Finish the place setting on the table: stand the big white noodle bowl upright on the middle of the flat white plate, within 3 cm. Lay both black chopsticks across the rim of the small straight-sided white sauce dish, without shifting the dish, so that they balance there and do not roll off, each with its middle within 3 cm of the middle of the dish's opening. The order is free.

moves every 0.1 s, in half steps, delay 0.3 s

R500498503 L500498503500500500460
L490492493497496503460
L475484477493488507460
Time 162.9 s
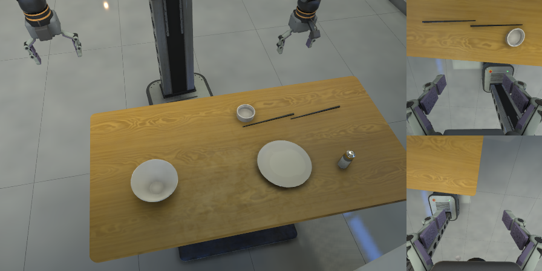C555 R394661434500600500404500471106e379564504 L586691483500600500404500471106e560660555

L455474457488480513460
L440466441484472518460
L431462433483468519460
L427458429481466521467
L428458430481466521500
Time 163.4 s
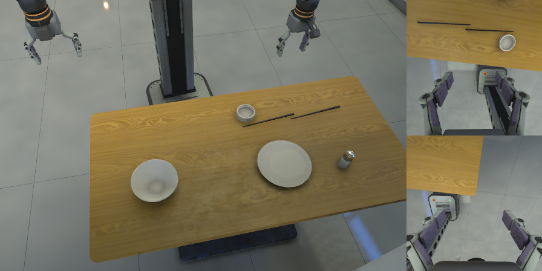C555 R394661434500600500404500471106e379564504 L581689478496600496407494463077e558660553

L428458430481466521500
L428458430481466521500
L430458429478466521500
L430458429478466521500
L431458430478468521500
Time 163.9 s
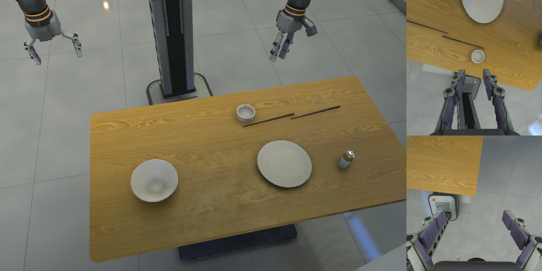C555 R394661434500600500404500471106e379564504 L565680462484597480422475443037e551658545

L430458432481468521500
L430458432481466521500
L430458432481466521500
L431456430478466521500
L439462440481470518500
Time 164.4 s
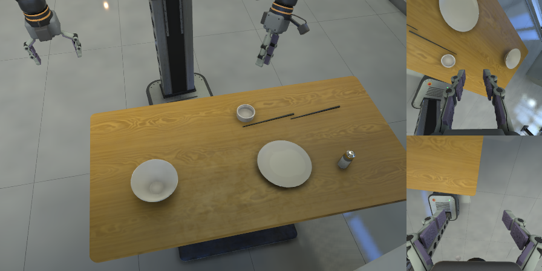C555 R394661434500600500404500471106e379564504 L549672446477589461443456431037e542657538

L451468450484476515500
L469478469491484510500
L486488485
R503496505 L497494497
hold
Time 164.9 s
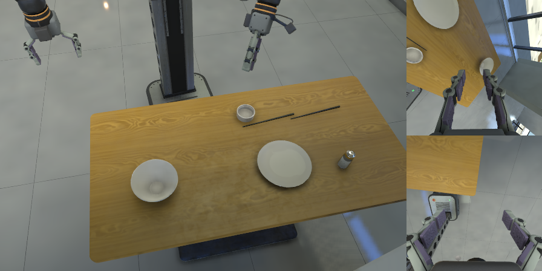C555 R393661434500600500404500471106e379564504 L536664431476580445467440427037e531655533

hold
hold
hold
hold
L503498505
hold
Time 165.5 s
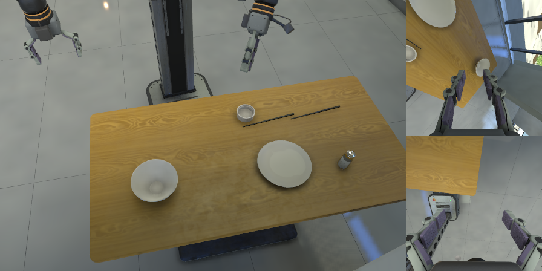C555 R394661434500600500404500471106e379563504 L534663430476579444469439427037e529654533

hold
hold
R502498504500500500460
R503498503500500500460
R504498501500500500460
R504498501500500500460
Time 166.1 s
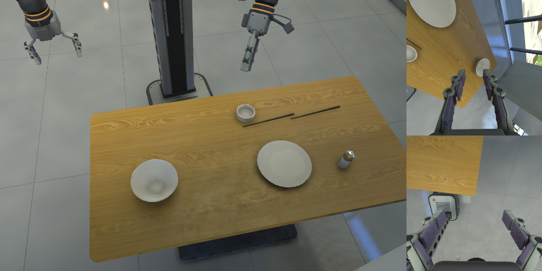C555 R394661434500600500404500471106e379563504 L535663430476579444469439427037e529654533

R504498501500500500460
R503496503499500501460
R502496504499500501470
hold
hold
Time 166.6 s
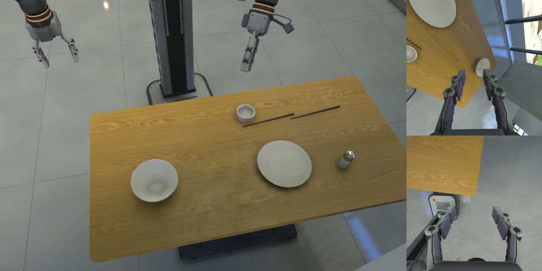C555 R394661434500600500404500471066e380563503 L535663430476579444469439427037e529654533

hold
hold
hold
R500496506
R502494507
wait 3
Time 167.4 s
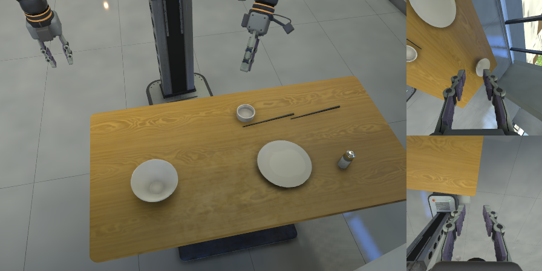C555 R394661434500600500404500471036e380563504 L535663430476579444469439427037e529654533

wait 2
R497496503499502499500
R489492501497504497500
R479488497494508497500
R467486495491512498500
R457484491490516496500
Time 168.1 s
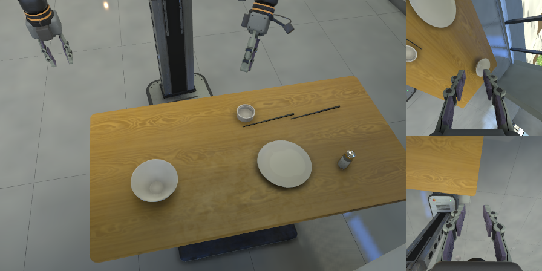C555 R394661434500600500404500471036e380563504 L535663430476579444469439427037e529654533

R447484490487520494500
R440484489484524494500
R434488489483528492500
R431494490482532490500
R431504490482536487500
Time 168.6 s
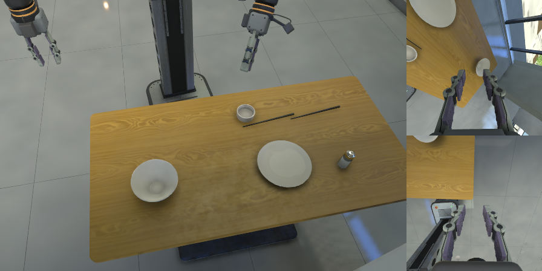C555 R385658431503600492402502482036e372567509 L535663430476579444469439427037e529654533

R436514488481538485500
R444526487482540484500
R457538485483542482500
R472548483485542481500e479626527
R492558479486542479500
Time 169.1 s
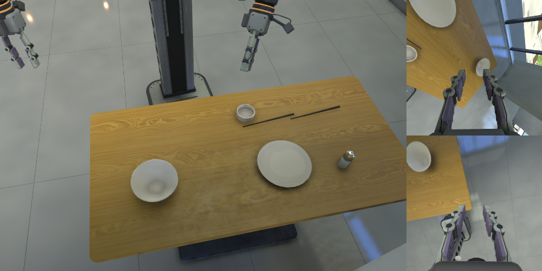C555 R370659428509597478401511506036e358583519 L534663430476579444469439427037e529654533

R514564472487540475500 L502498504
R539568465489540474500
R563566457492538474500
R588560450494534473500
R612552444494530473500
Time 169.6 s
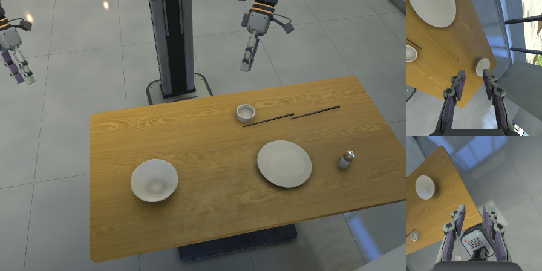C555 R367671422516592464411529534036e354611524 L534663430476579444469439427037e529654533

R631540441496528472500
R645526440496526475500
R654510442497522476500
R659498446499518477500
R657484451499514480500
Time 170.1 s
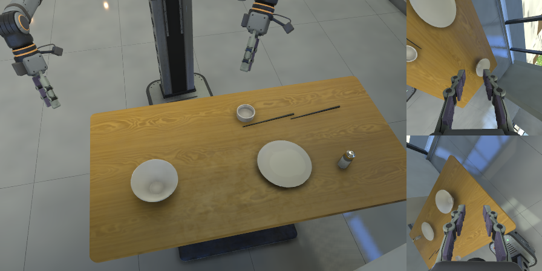C555 R388684410525586456430547553036e369639518 L534663430476579444469439427037e529654533

R653474455500512482500
R644466463498510485500
R630464472499506486500
R612462480499504489500
R593464487500504492500
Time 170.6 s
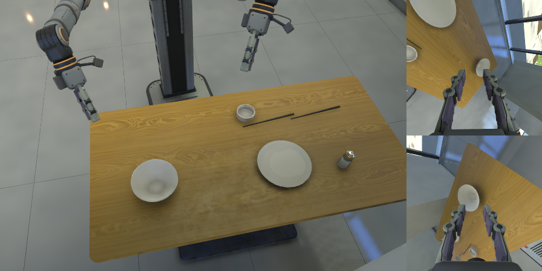C555 R421683398532582453445557561036e393651506 L535663430476579444469439427037e529655533

R572470492498504493500
R551478494
R528486498
hold
hold
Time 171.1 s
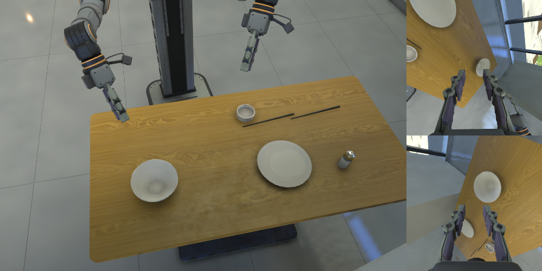C555 R443676393536579451452561563036e410652500 L535663431476579444469439427037e529655533

hold
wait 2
R500500503 L503500503
R500506503e503504497 L501506501e501506499
R500518503e503516497 L500518503e501516499
R500530503e503530497 L500530503e501530499
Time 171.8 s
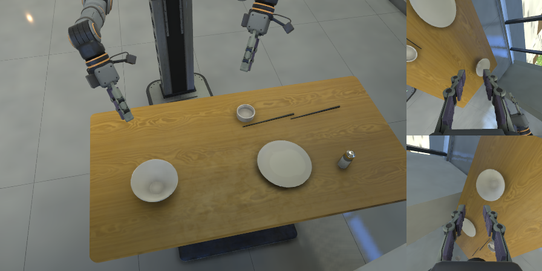C555 R446675393537579451452561563036e412652499 L535663431476579444469439427037e529655533

R500542503e503540497 L500542503e501542499
R500552503e503548497 L500552503e503550500
R502560504e504552498 L502562504e501556501
R502558504e504552498 L502560504e501554501
R502552504e504550498 L502554504e503552500
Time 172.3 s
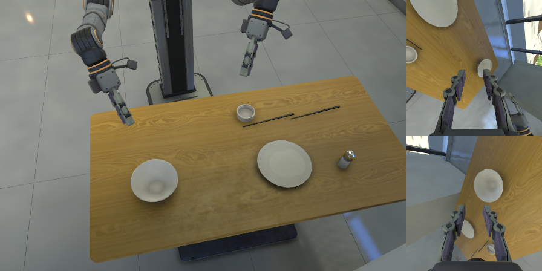C555 R446681393537579451452561563036e412656499 L534669430476579444469439427037e529659533

R500548503e504548496 L500548503e503550497
R500550503e504550496 L500552503e501552499
R500552503e504550496 L500552503e501552499
R501550501e503550497 L501550501e503550497
R503550503e503550497 L501550501e503550497
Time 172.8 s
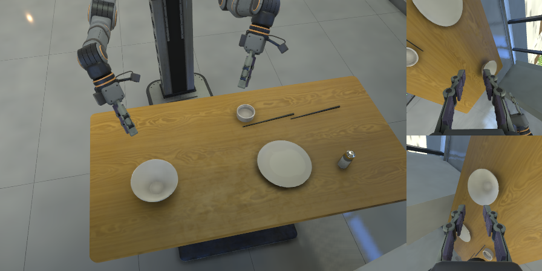C555 R446694393537579451452561563036e412668499 L535682431476579444469439427037e529671534

R502550504e503550497 L503550503e503550497
R502548504e503548497 L502548504e501550499
R500546503e503548497 L502548504e501550499
R500546503e504548496 L500548503e501550499
R500550503e503550497 L500552503e501552499
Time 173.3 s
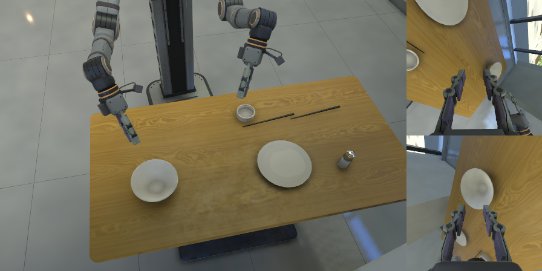C555 R446706393537579451452561563036e412680499 L535694430476579444469439427037e529683534

R500550503e503550497 L500550503e501550499
R500548503e503548497 L500548503e501550499
R500548503e503548497 L500548503e501550499
R500548503e503548497 L500550503e501550499
R501548501e503548497 L501548501e503550497
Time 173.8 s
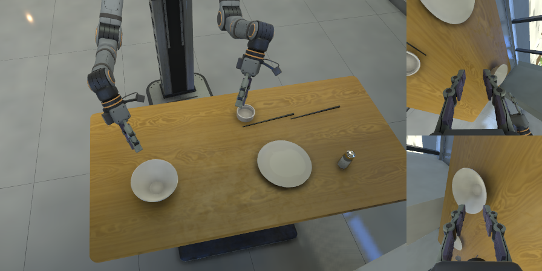C555 R446717393537579451452561563036e412691499 L535705431476579444469439427037e529694534

R501542501e504548496 L501542501e504548496
R503532503e503542494 L501532501e504542493
R502518504e501528496 L502520504e504528496
hold
hold
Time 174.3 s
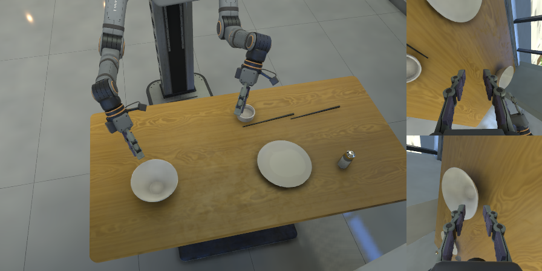C555 R446728393537579451452561563036e412702499 L535716430476579444469439427037e529705533

hold
hold
hold
hold
R509518490
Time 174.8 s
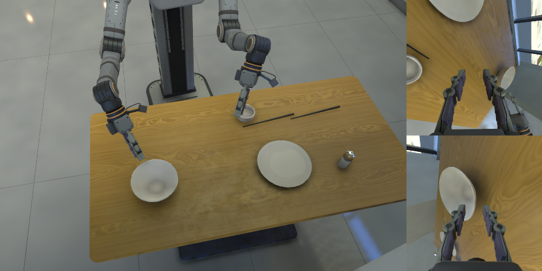C555 R446730393537579451452561563036e412706499 L535717431476579444469439427037e529709533

R519538476
R529560462
R533566460499500499500
R531558466
R523542478
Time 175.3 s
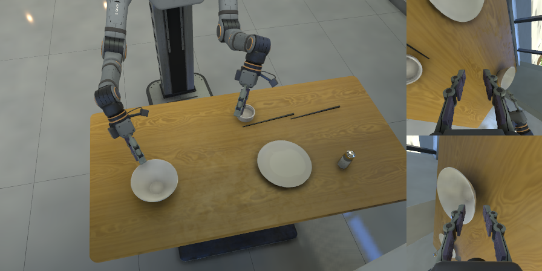C555 R447734390537579451452561563036e414705498 L535717431476579444469439427037e529709533

R512520489
L500498503
hold
hold
R501498501500500500464
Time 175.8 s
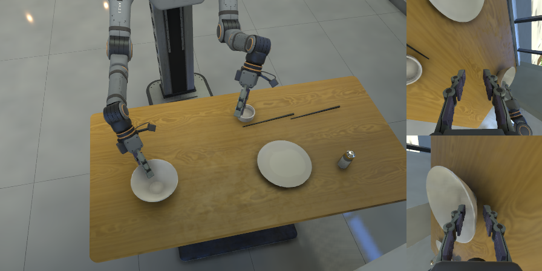C555 R452744384538579451453562563036e421700493 L535717431476579444469439427037e529709533

hold
hold
hold
hold
hold
hold
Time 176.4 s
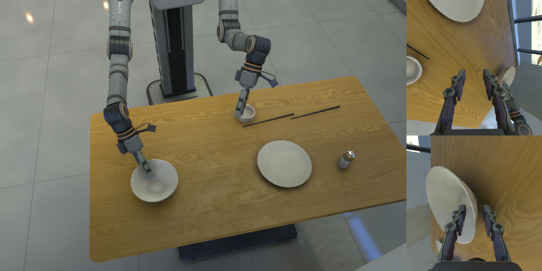C555 R453745384538579451453562563029e421700493 L535718431476579444469439427037e529709533

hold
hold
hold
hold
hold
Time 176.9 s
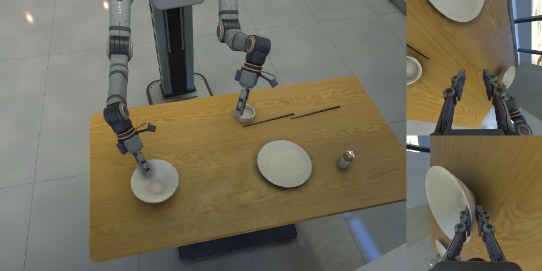C555 R452745384537579451452562563008e421700493 L535718430476579444469439427037e529709533

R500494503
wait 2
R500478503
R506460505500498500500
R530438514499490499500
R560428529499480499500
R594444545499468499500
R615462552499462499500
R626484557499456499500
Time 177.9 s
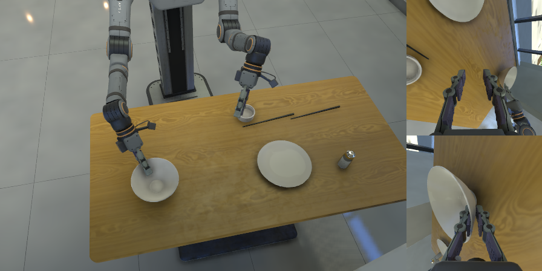C555 R453740384538579452451561562011e422700493 L535718430476579444469439427037e529709533

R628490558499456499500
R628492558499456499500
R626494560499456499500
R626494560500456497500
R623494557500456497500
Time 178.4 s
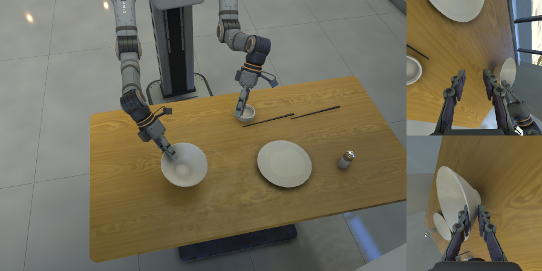C555 R477733394550579464436561547013e431700494 L535718430476579444469439427037e529709533

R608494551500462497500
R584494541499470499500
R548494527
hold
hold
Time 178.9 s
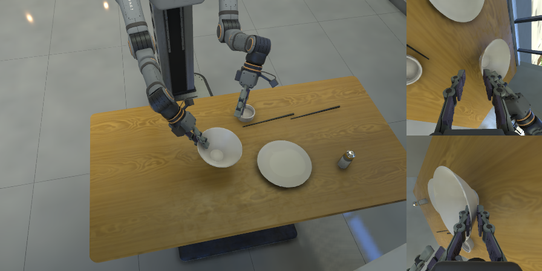C555 R504733406559579483424561524010e444695493 L535718431476579444469439427037e529709533

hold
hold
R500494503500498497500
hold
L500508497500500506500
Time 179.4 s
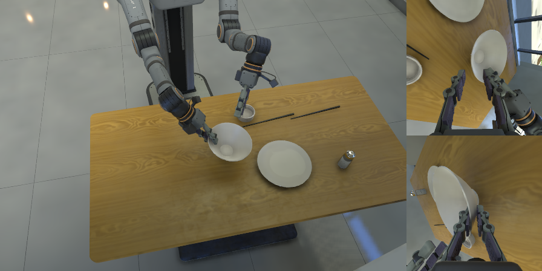C555 R510733409560579486423561518009e447693493 L535718431476579444469439427037e529709533

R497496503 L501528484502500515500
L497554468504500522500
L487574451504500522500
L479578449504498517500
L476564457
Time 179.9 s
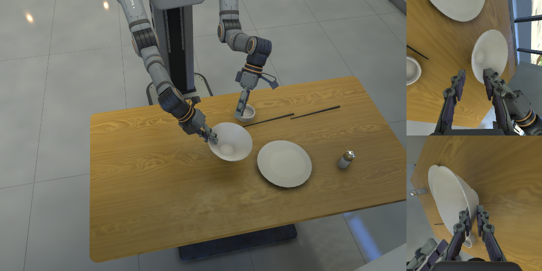C555 R510732409560579487423562517009e447693493 L535719430474579444471438427037e530709533

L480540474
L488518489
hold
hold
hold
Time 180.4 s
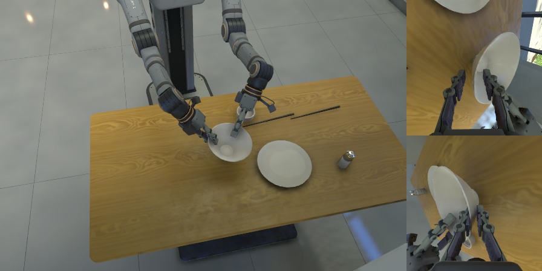C555 R510733409560579487423562518009e447693493 L532734420465577446479438425037e533704529

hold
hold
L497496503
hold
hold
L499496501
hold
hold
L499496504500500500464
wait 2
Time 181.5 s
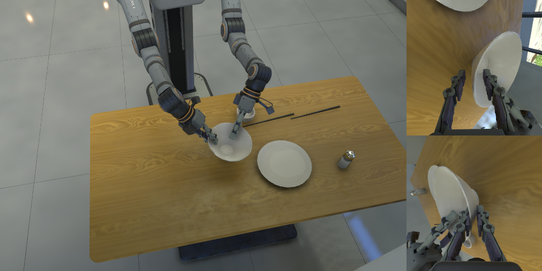C555 R510733409560579487423562518009e447693493 L531735419466577446479437425037e532704529

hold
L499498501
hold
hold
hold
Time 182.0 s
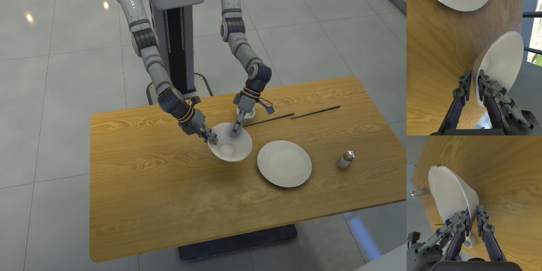C555 R510732409560579487424562518009e447693493 L531735419466577446478438425009e532704529

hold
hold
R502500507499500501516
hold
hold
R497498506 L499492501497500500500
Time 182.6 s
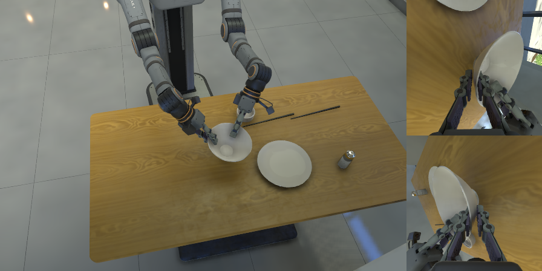C555 R510732409560579487424562518009e447693493 L531735419465577446478437425008e532704529

hold
hold
hold
hold
hold
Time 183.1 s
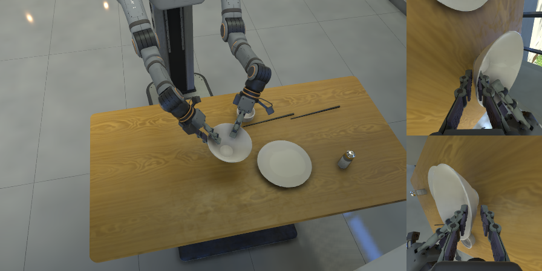C555 R510732409560579486423561518026e447693493 L531735419466577446478438425008e532704528

hold
R499498504
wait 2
R475468510
R453438514
R436418518
R441422517 L503494503
R461448513 L525490496499492499500
R482472508 L555486487498482496500
L588484480498470493500
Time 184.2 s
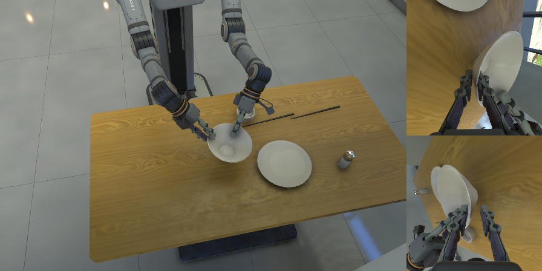C555 R504725410560579486423561518026e444697494 L531735419466577446478438425008e532704528

L609484477498462490500
L621488477497460489500
L622496481498458487500
L624506485498460487500
L618514491498460487500
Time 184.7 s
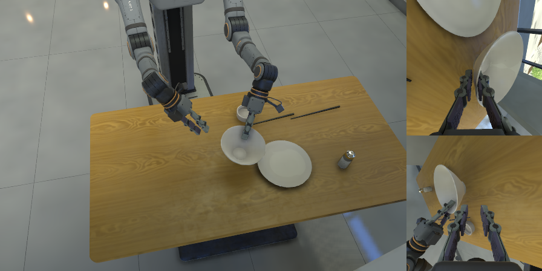C555 R499719412560579486423561518026e442698494 L543733415477578442487439422008e537701527

L603516496498466490500
L579514499497474492500
L547506502497484495500
hold
hold
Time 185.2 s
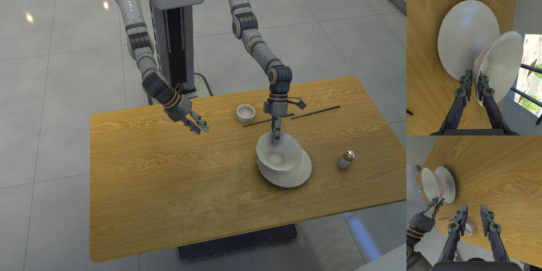C555 R499719412560579486423561518026e442698494 L569736412502579439506439421008e544696525

hold
hold
hold
L497514506497500500500
L496530507494500500500
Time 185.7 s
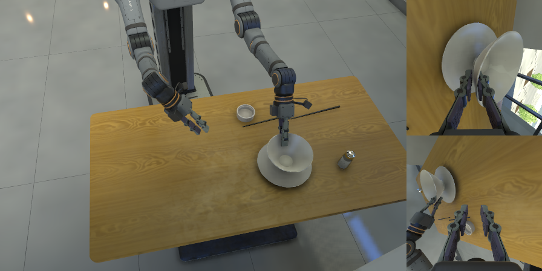C555 R499719412560579486423561518026e442698494 L576737411508579439510439422008e546694524

L498536509
L497524506
L499508504
hold
hold
hold
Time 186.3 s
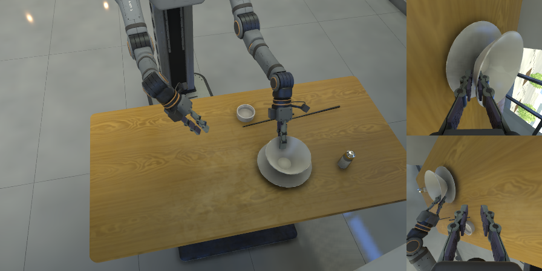C555 R500719412560579486423561518026e442697494 L575743412508578438510437423008e546696525

R499498501 L499498504500500500517
hold
hold
hold
hold
hold
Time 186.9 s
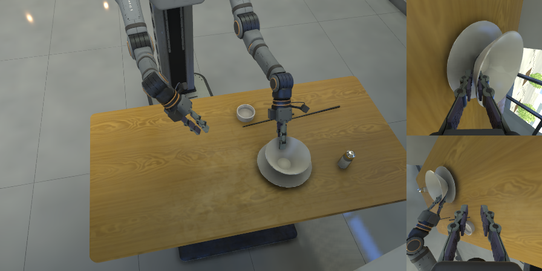C555 R499718412560579486423561518026e442697494 L575743412508578438510437423009e546696525

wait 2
L497476519
L495454539501500501500
L498434565504500504500
L503436583510500509500
L515462588518500516500
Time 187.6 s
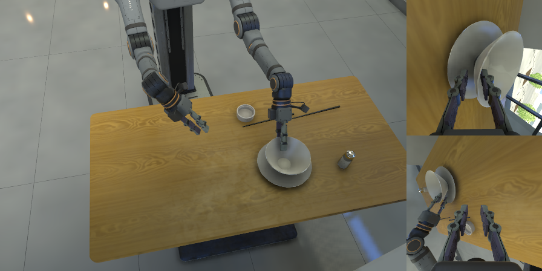C555 R499718412560579486423561518026e442697494 L575743412508578438510437423026e545697526

L524496586527498524500
L533520580531498528500
L532528578534498531500
L532524578536500529500
L530520578534498528500
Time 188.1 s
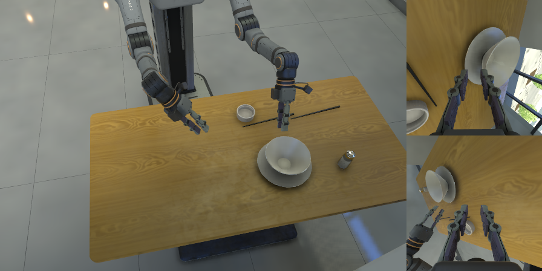C555 R499718412560579486423561518026e442697494 L577733428502583444515445418026e549706535

L530514578534498528500
L527510575531498528500
L522504565528498525500
L517500553522500520500
L509498532513500512500
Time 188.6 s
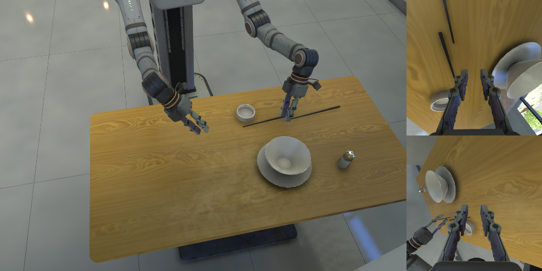C555 R499718412560579486423561518026e442697494 L584739445483593466526471408026e559702537

L504496517
hold
L497498503
hold
L497502500501500499494
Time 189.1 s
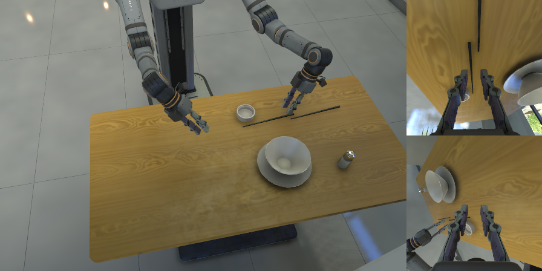C555 R500718412560579486423561518026e442697494 L588740455470593480529489405026e565697537

L496520502
L496540502
L496552504
L497548503
L497534503
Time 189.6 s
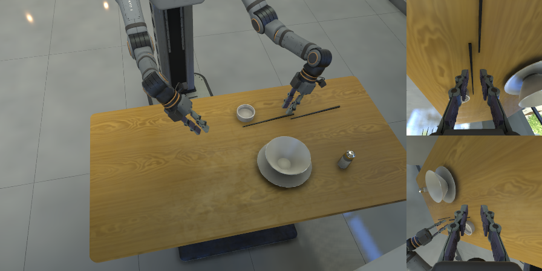C555 R499718412560579486423561518026e442697494 L587742455471594481529489405020e565697537

L499522501
L499510501
hold
hold
hold
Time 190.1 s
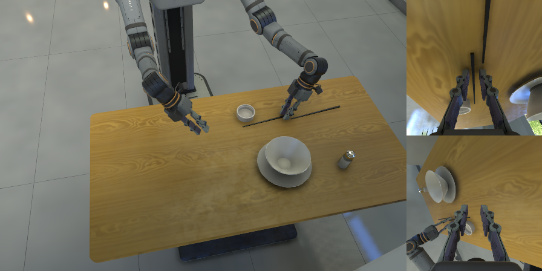C555 R499718412560579486423561518026e442697494 L587751455471594481529489405020e564699537

L499502501500500500480
hold
hold
hold
hold
hold
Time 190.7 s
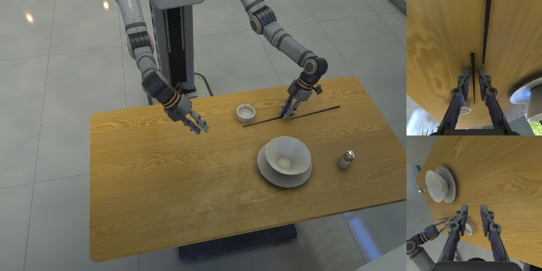C555 R499718412560579486423561518026e442697494 L587751455471594481529490405013e564698537

hold
hold
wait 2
L495468506500498500500
L486438509500494500500
L459418519500482500500
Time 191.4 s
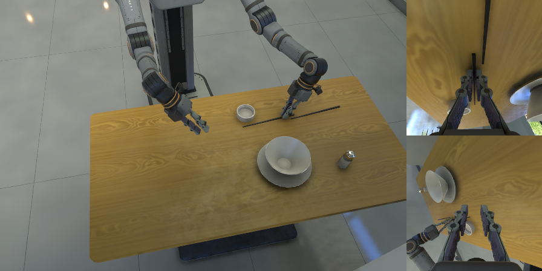C555 R499718412560579486423561518026e442697494 L587751455471594481529489405005e564699537

L428428535500468500500
L402454546500458500500
L394478552500454503500
L392494551502454504500
L395500548502454504500
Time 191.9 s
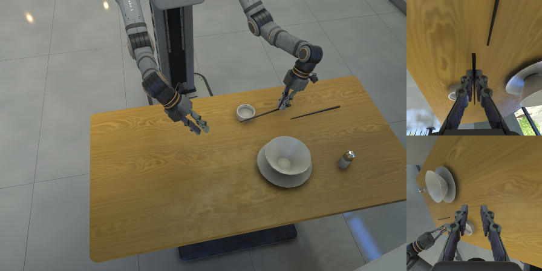C555 R500718412560579487423561518026e442697494 L580739458475594476541488410005e562705542

L409500542501460501500
L425500535501468501500
L453500522501480501500
hold
hold
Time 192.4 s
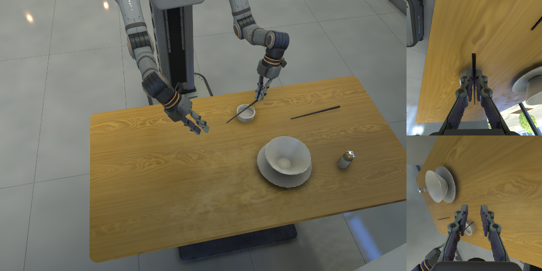C555 R499718412560579486423561518026e442697494 L558738468483594469568488428005e549720555

hold
hold
L500512503
L502524504
L502530504
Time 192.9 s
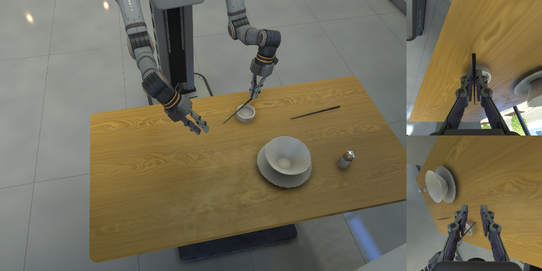C555 R500718412560579486423561518026e442697494 L554738470484594469573490432005e543723557

L500522503
L500512503
hold
hold
hold
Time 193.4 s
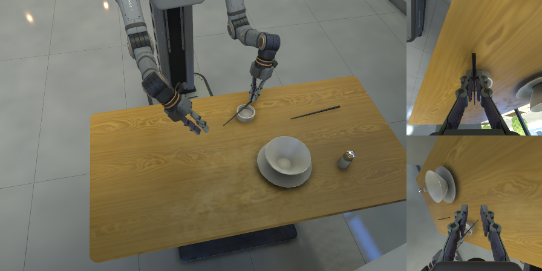C555 R499718412560579486423561518026e442697494 L554743470484594469573490432005e542723559

L499498501499500499510
L499498501499500499507
hold
hold
hold
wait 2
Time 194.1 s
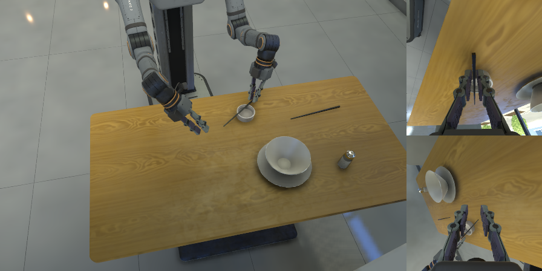C555 R499718412560579486423561518026e442697494 L554743470485594468573489432015e542724559

hold
L508468500501502499500
L521444497504506496500
L555444487509514487500
L588476480516524479500
L615502474521530473500
L626514471523532472500
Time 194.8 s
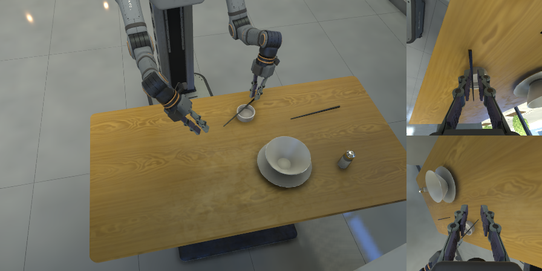C555 R499718412560579486423561518026e442697494 L556738470486594470571488431013e544722557

L629516470522532469500
L631514467522532469500
L633510466521532468500
L630506463520532469500
L614502468517528472500
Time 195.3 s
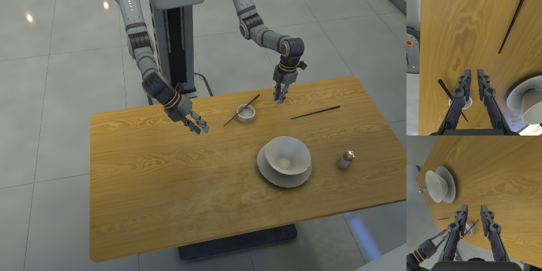C555 R500718412560579486423561518026e442697494 L582739464499599487552489415013e554711544

L592500472513524477500
L554498484
hold
L503496500
hold
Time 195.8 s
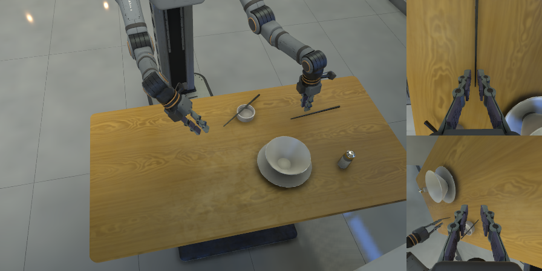C555 R500719412560579486423561518026e442697494 L607740456516599500531495405013e560693530

hold
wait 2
L497498503
hold
hold
L496520504500500500507
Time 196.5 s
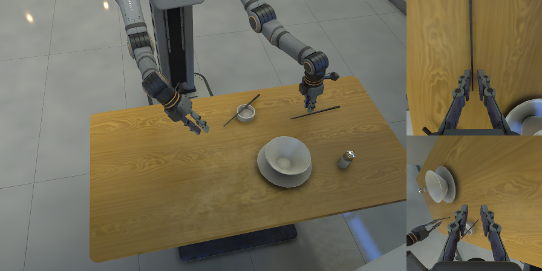C555 R499718412560579486423561518026e442697494 L609740456518598500530494405013e561690529

L496542504
L495556506
L497548503
L497534503
L497522503
L497510503
hold
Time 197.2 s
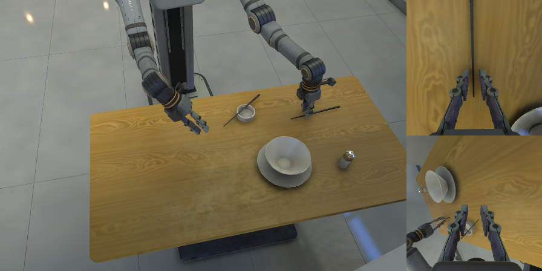C555 R499718412560579486423561518026e442697494 L608748456518598500530495405020e560691529

hold
hold
hold
L497502503500500500480
hold
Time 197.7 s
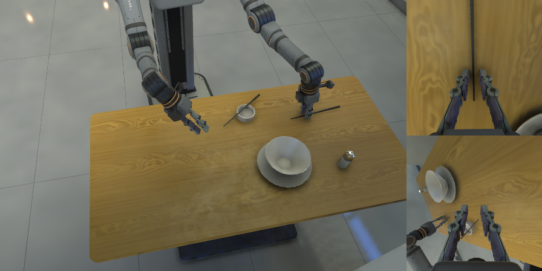C555 R499718412560579486423561518026e442697494 L608751456518598500530494405020e560691528

hold
hold
hold
hold
hold
hold
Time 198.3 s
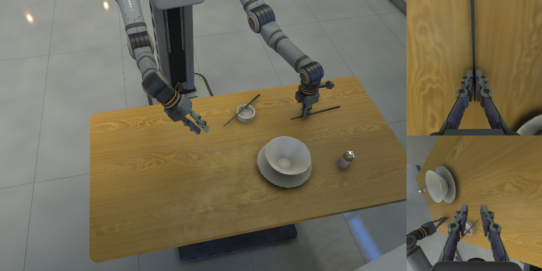C555 R499718412560579486423561518026e442697494 L608751456518598500530495405004e560691528

L495472503
L487444502500498500500
L459424495500492500500
L424428491500484500500
L394448483501478499500
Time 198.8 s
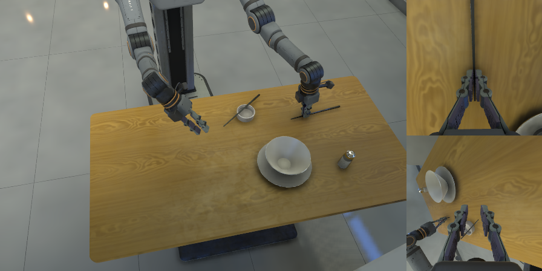C555 R499719412560579486423561518026e442697494 L608750456518598500530494405003e560691528

L379470480501474499500
L374488478501472501500
L371496479501472501500
L373498480501474501500
L373498480500474500500
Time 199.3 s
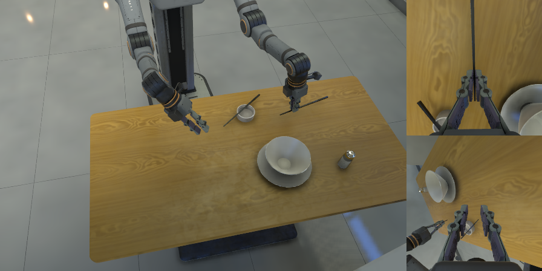C555 R499718412560579486423561518026e442697494 L590738452519598502542494410003e552695527

L374498478500474500500
L374498478499474501500
L374498478499474501500
L379498480499474501500
L396498482500478500500
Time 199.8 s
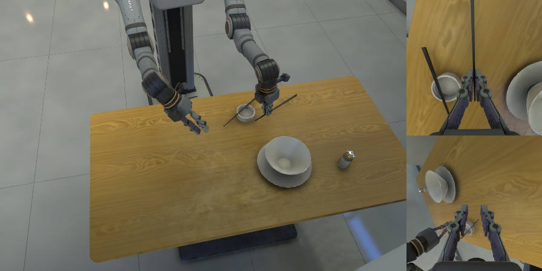C555 R499718412560579486423561518026e442697494 L562738447518598507560494420003e537696523

L419498486500484500500
L452498494499490501500
hold
hold
hold
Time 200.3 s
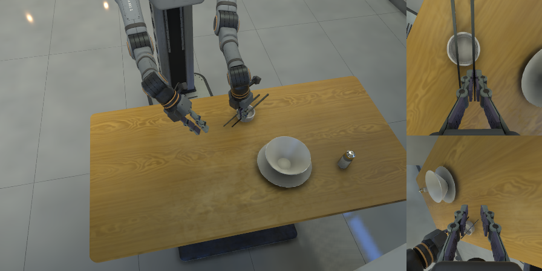C555 R499718412560579486423561518026e442697494 L539738442517598509572494431003e524690519

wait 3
L502498504
hold
hold
L502498504
hold
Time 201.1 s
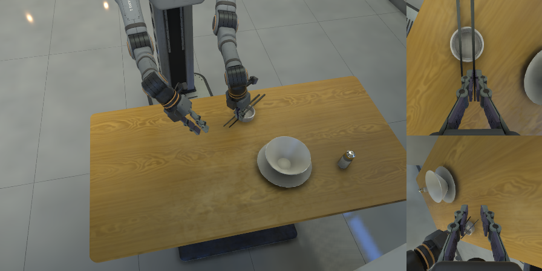C555 R499718412560579486423561518026e442697494 L538738442516598509573494432003e523690518

hold
L502512504
L503526503
L503530503
L501522501
L500510503
hold
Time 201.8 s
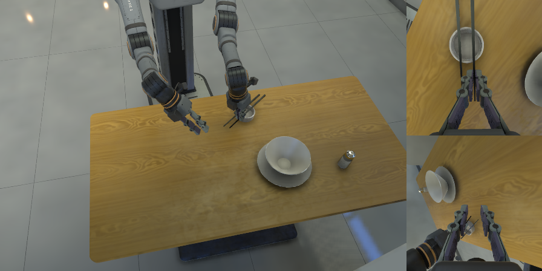C555 R499718412560579486423561518026e442697494 L538740442516598509573495432003e524690519

hold
hold
L499498504500500500510
L499498504500500500507
hold
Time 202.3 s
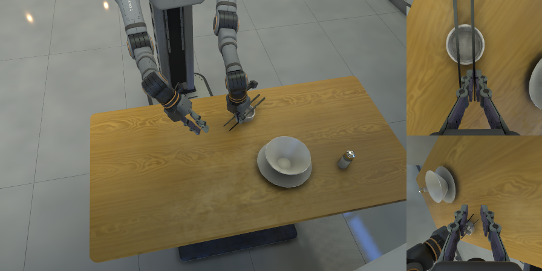C555 R499718412560579486423561518026e442697494 L539744442516598509573494432003e524690519

hold
hold
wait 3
L500470503
L497442503
L490408499
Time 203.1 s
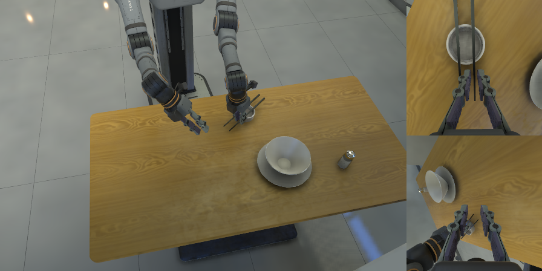C555 R499718412560579486423561518026e442697494 L538744442516598509573494432013e524690519

L480396498
L474402496
L476422497
L484454499501500499500
hold
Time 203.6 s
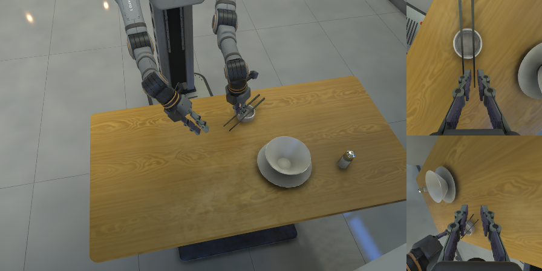C555 R499718412560579486423561518026e442697494 L536729441516598509573494432013e523688517

hold
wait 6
L500496503
hold
hold
hold
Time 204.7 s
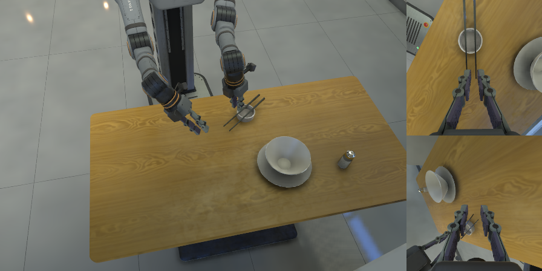C555 R499718412560579486423561518026e442697494 L534721441516598509573494432013e521683515

hold
hold
hold
hold
hold
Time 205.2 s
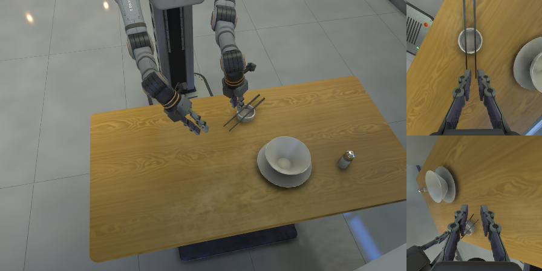C555 R499718412560579486423561518026e442697494 L534721441516598509573494432013e521683515

done
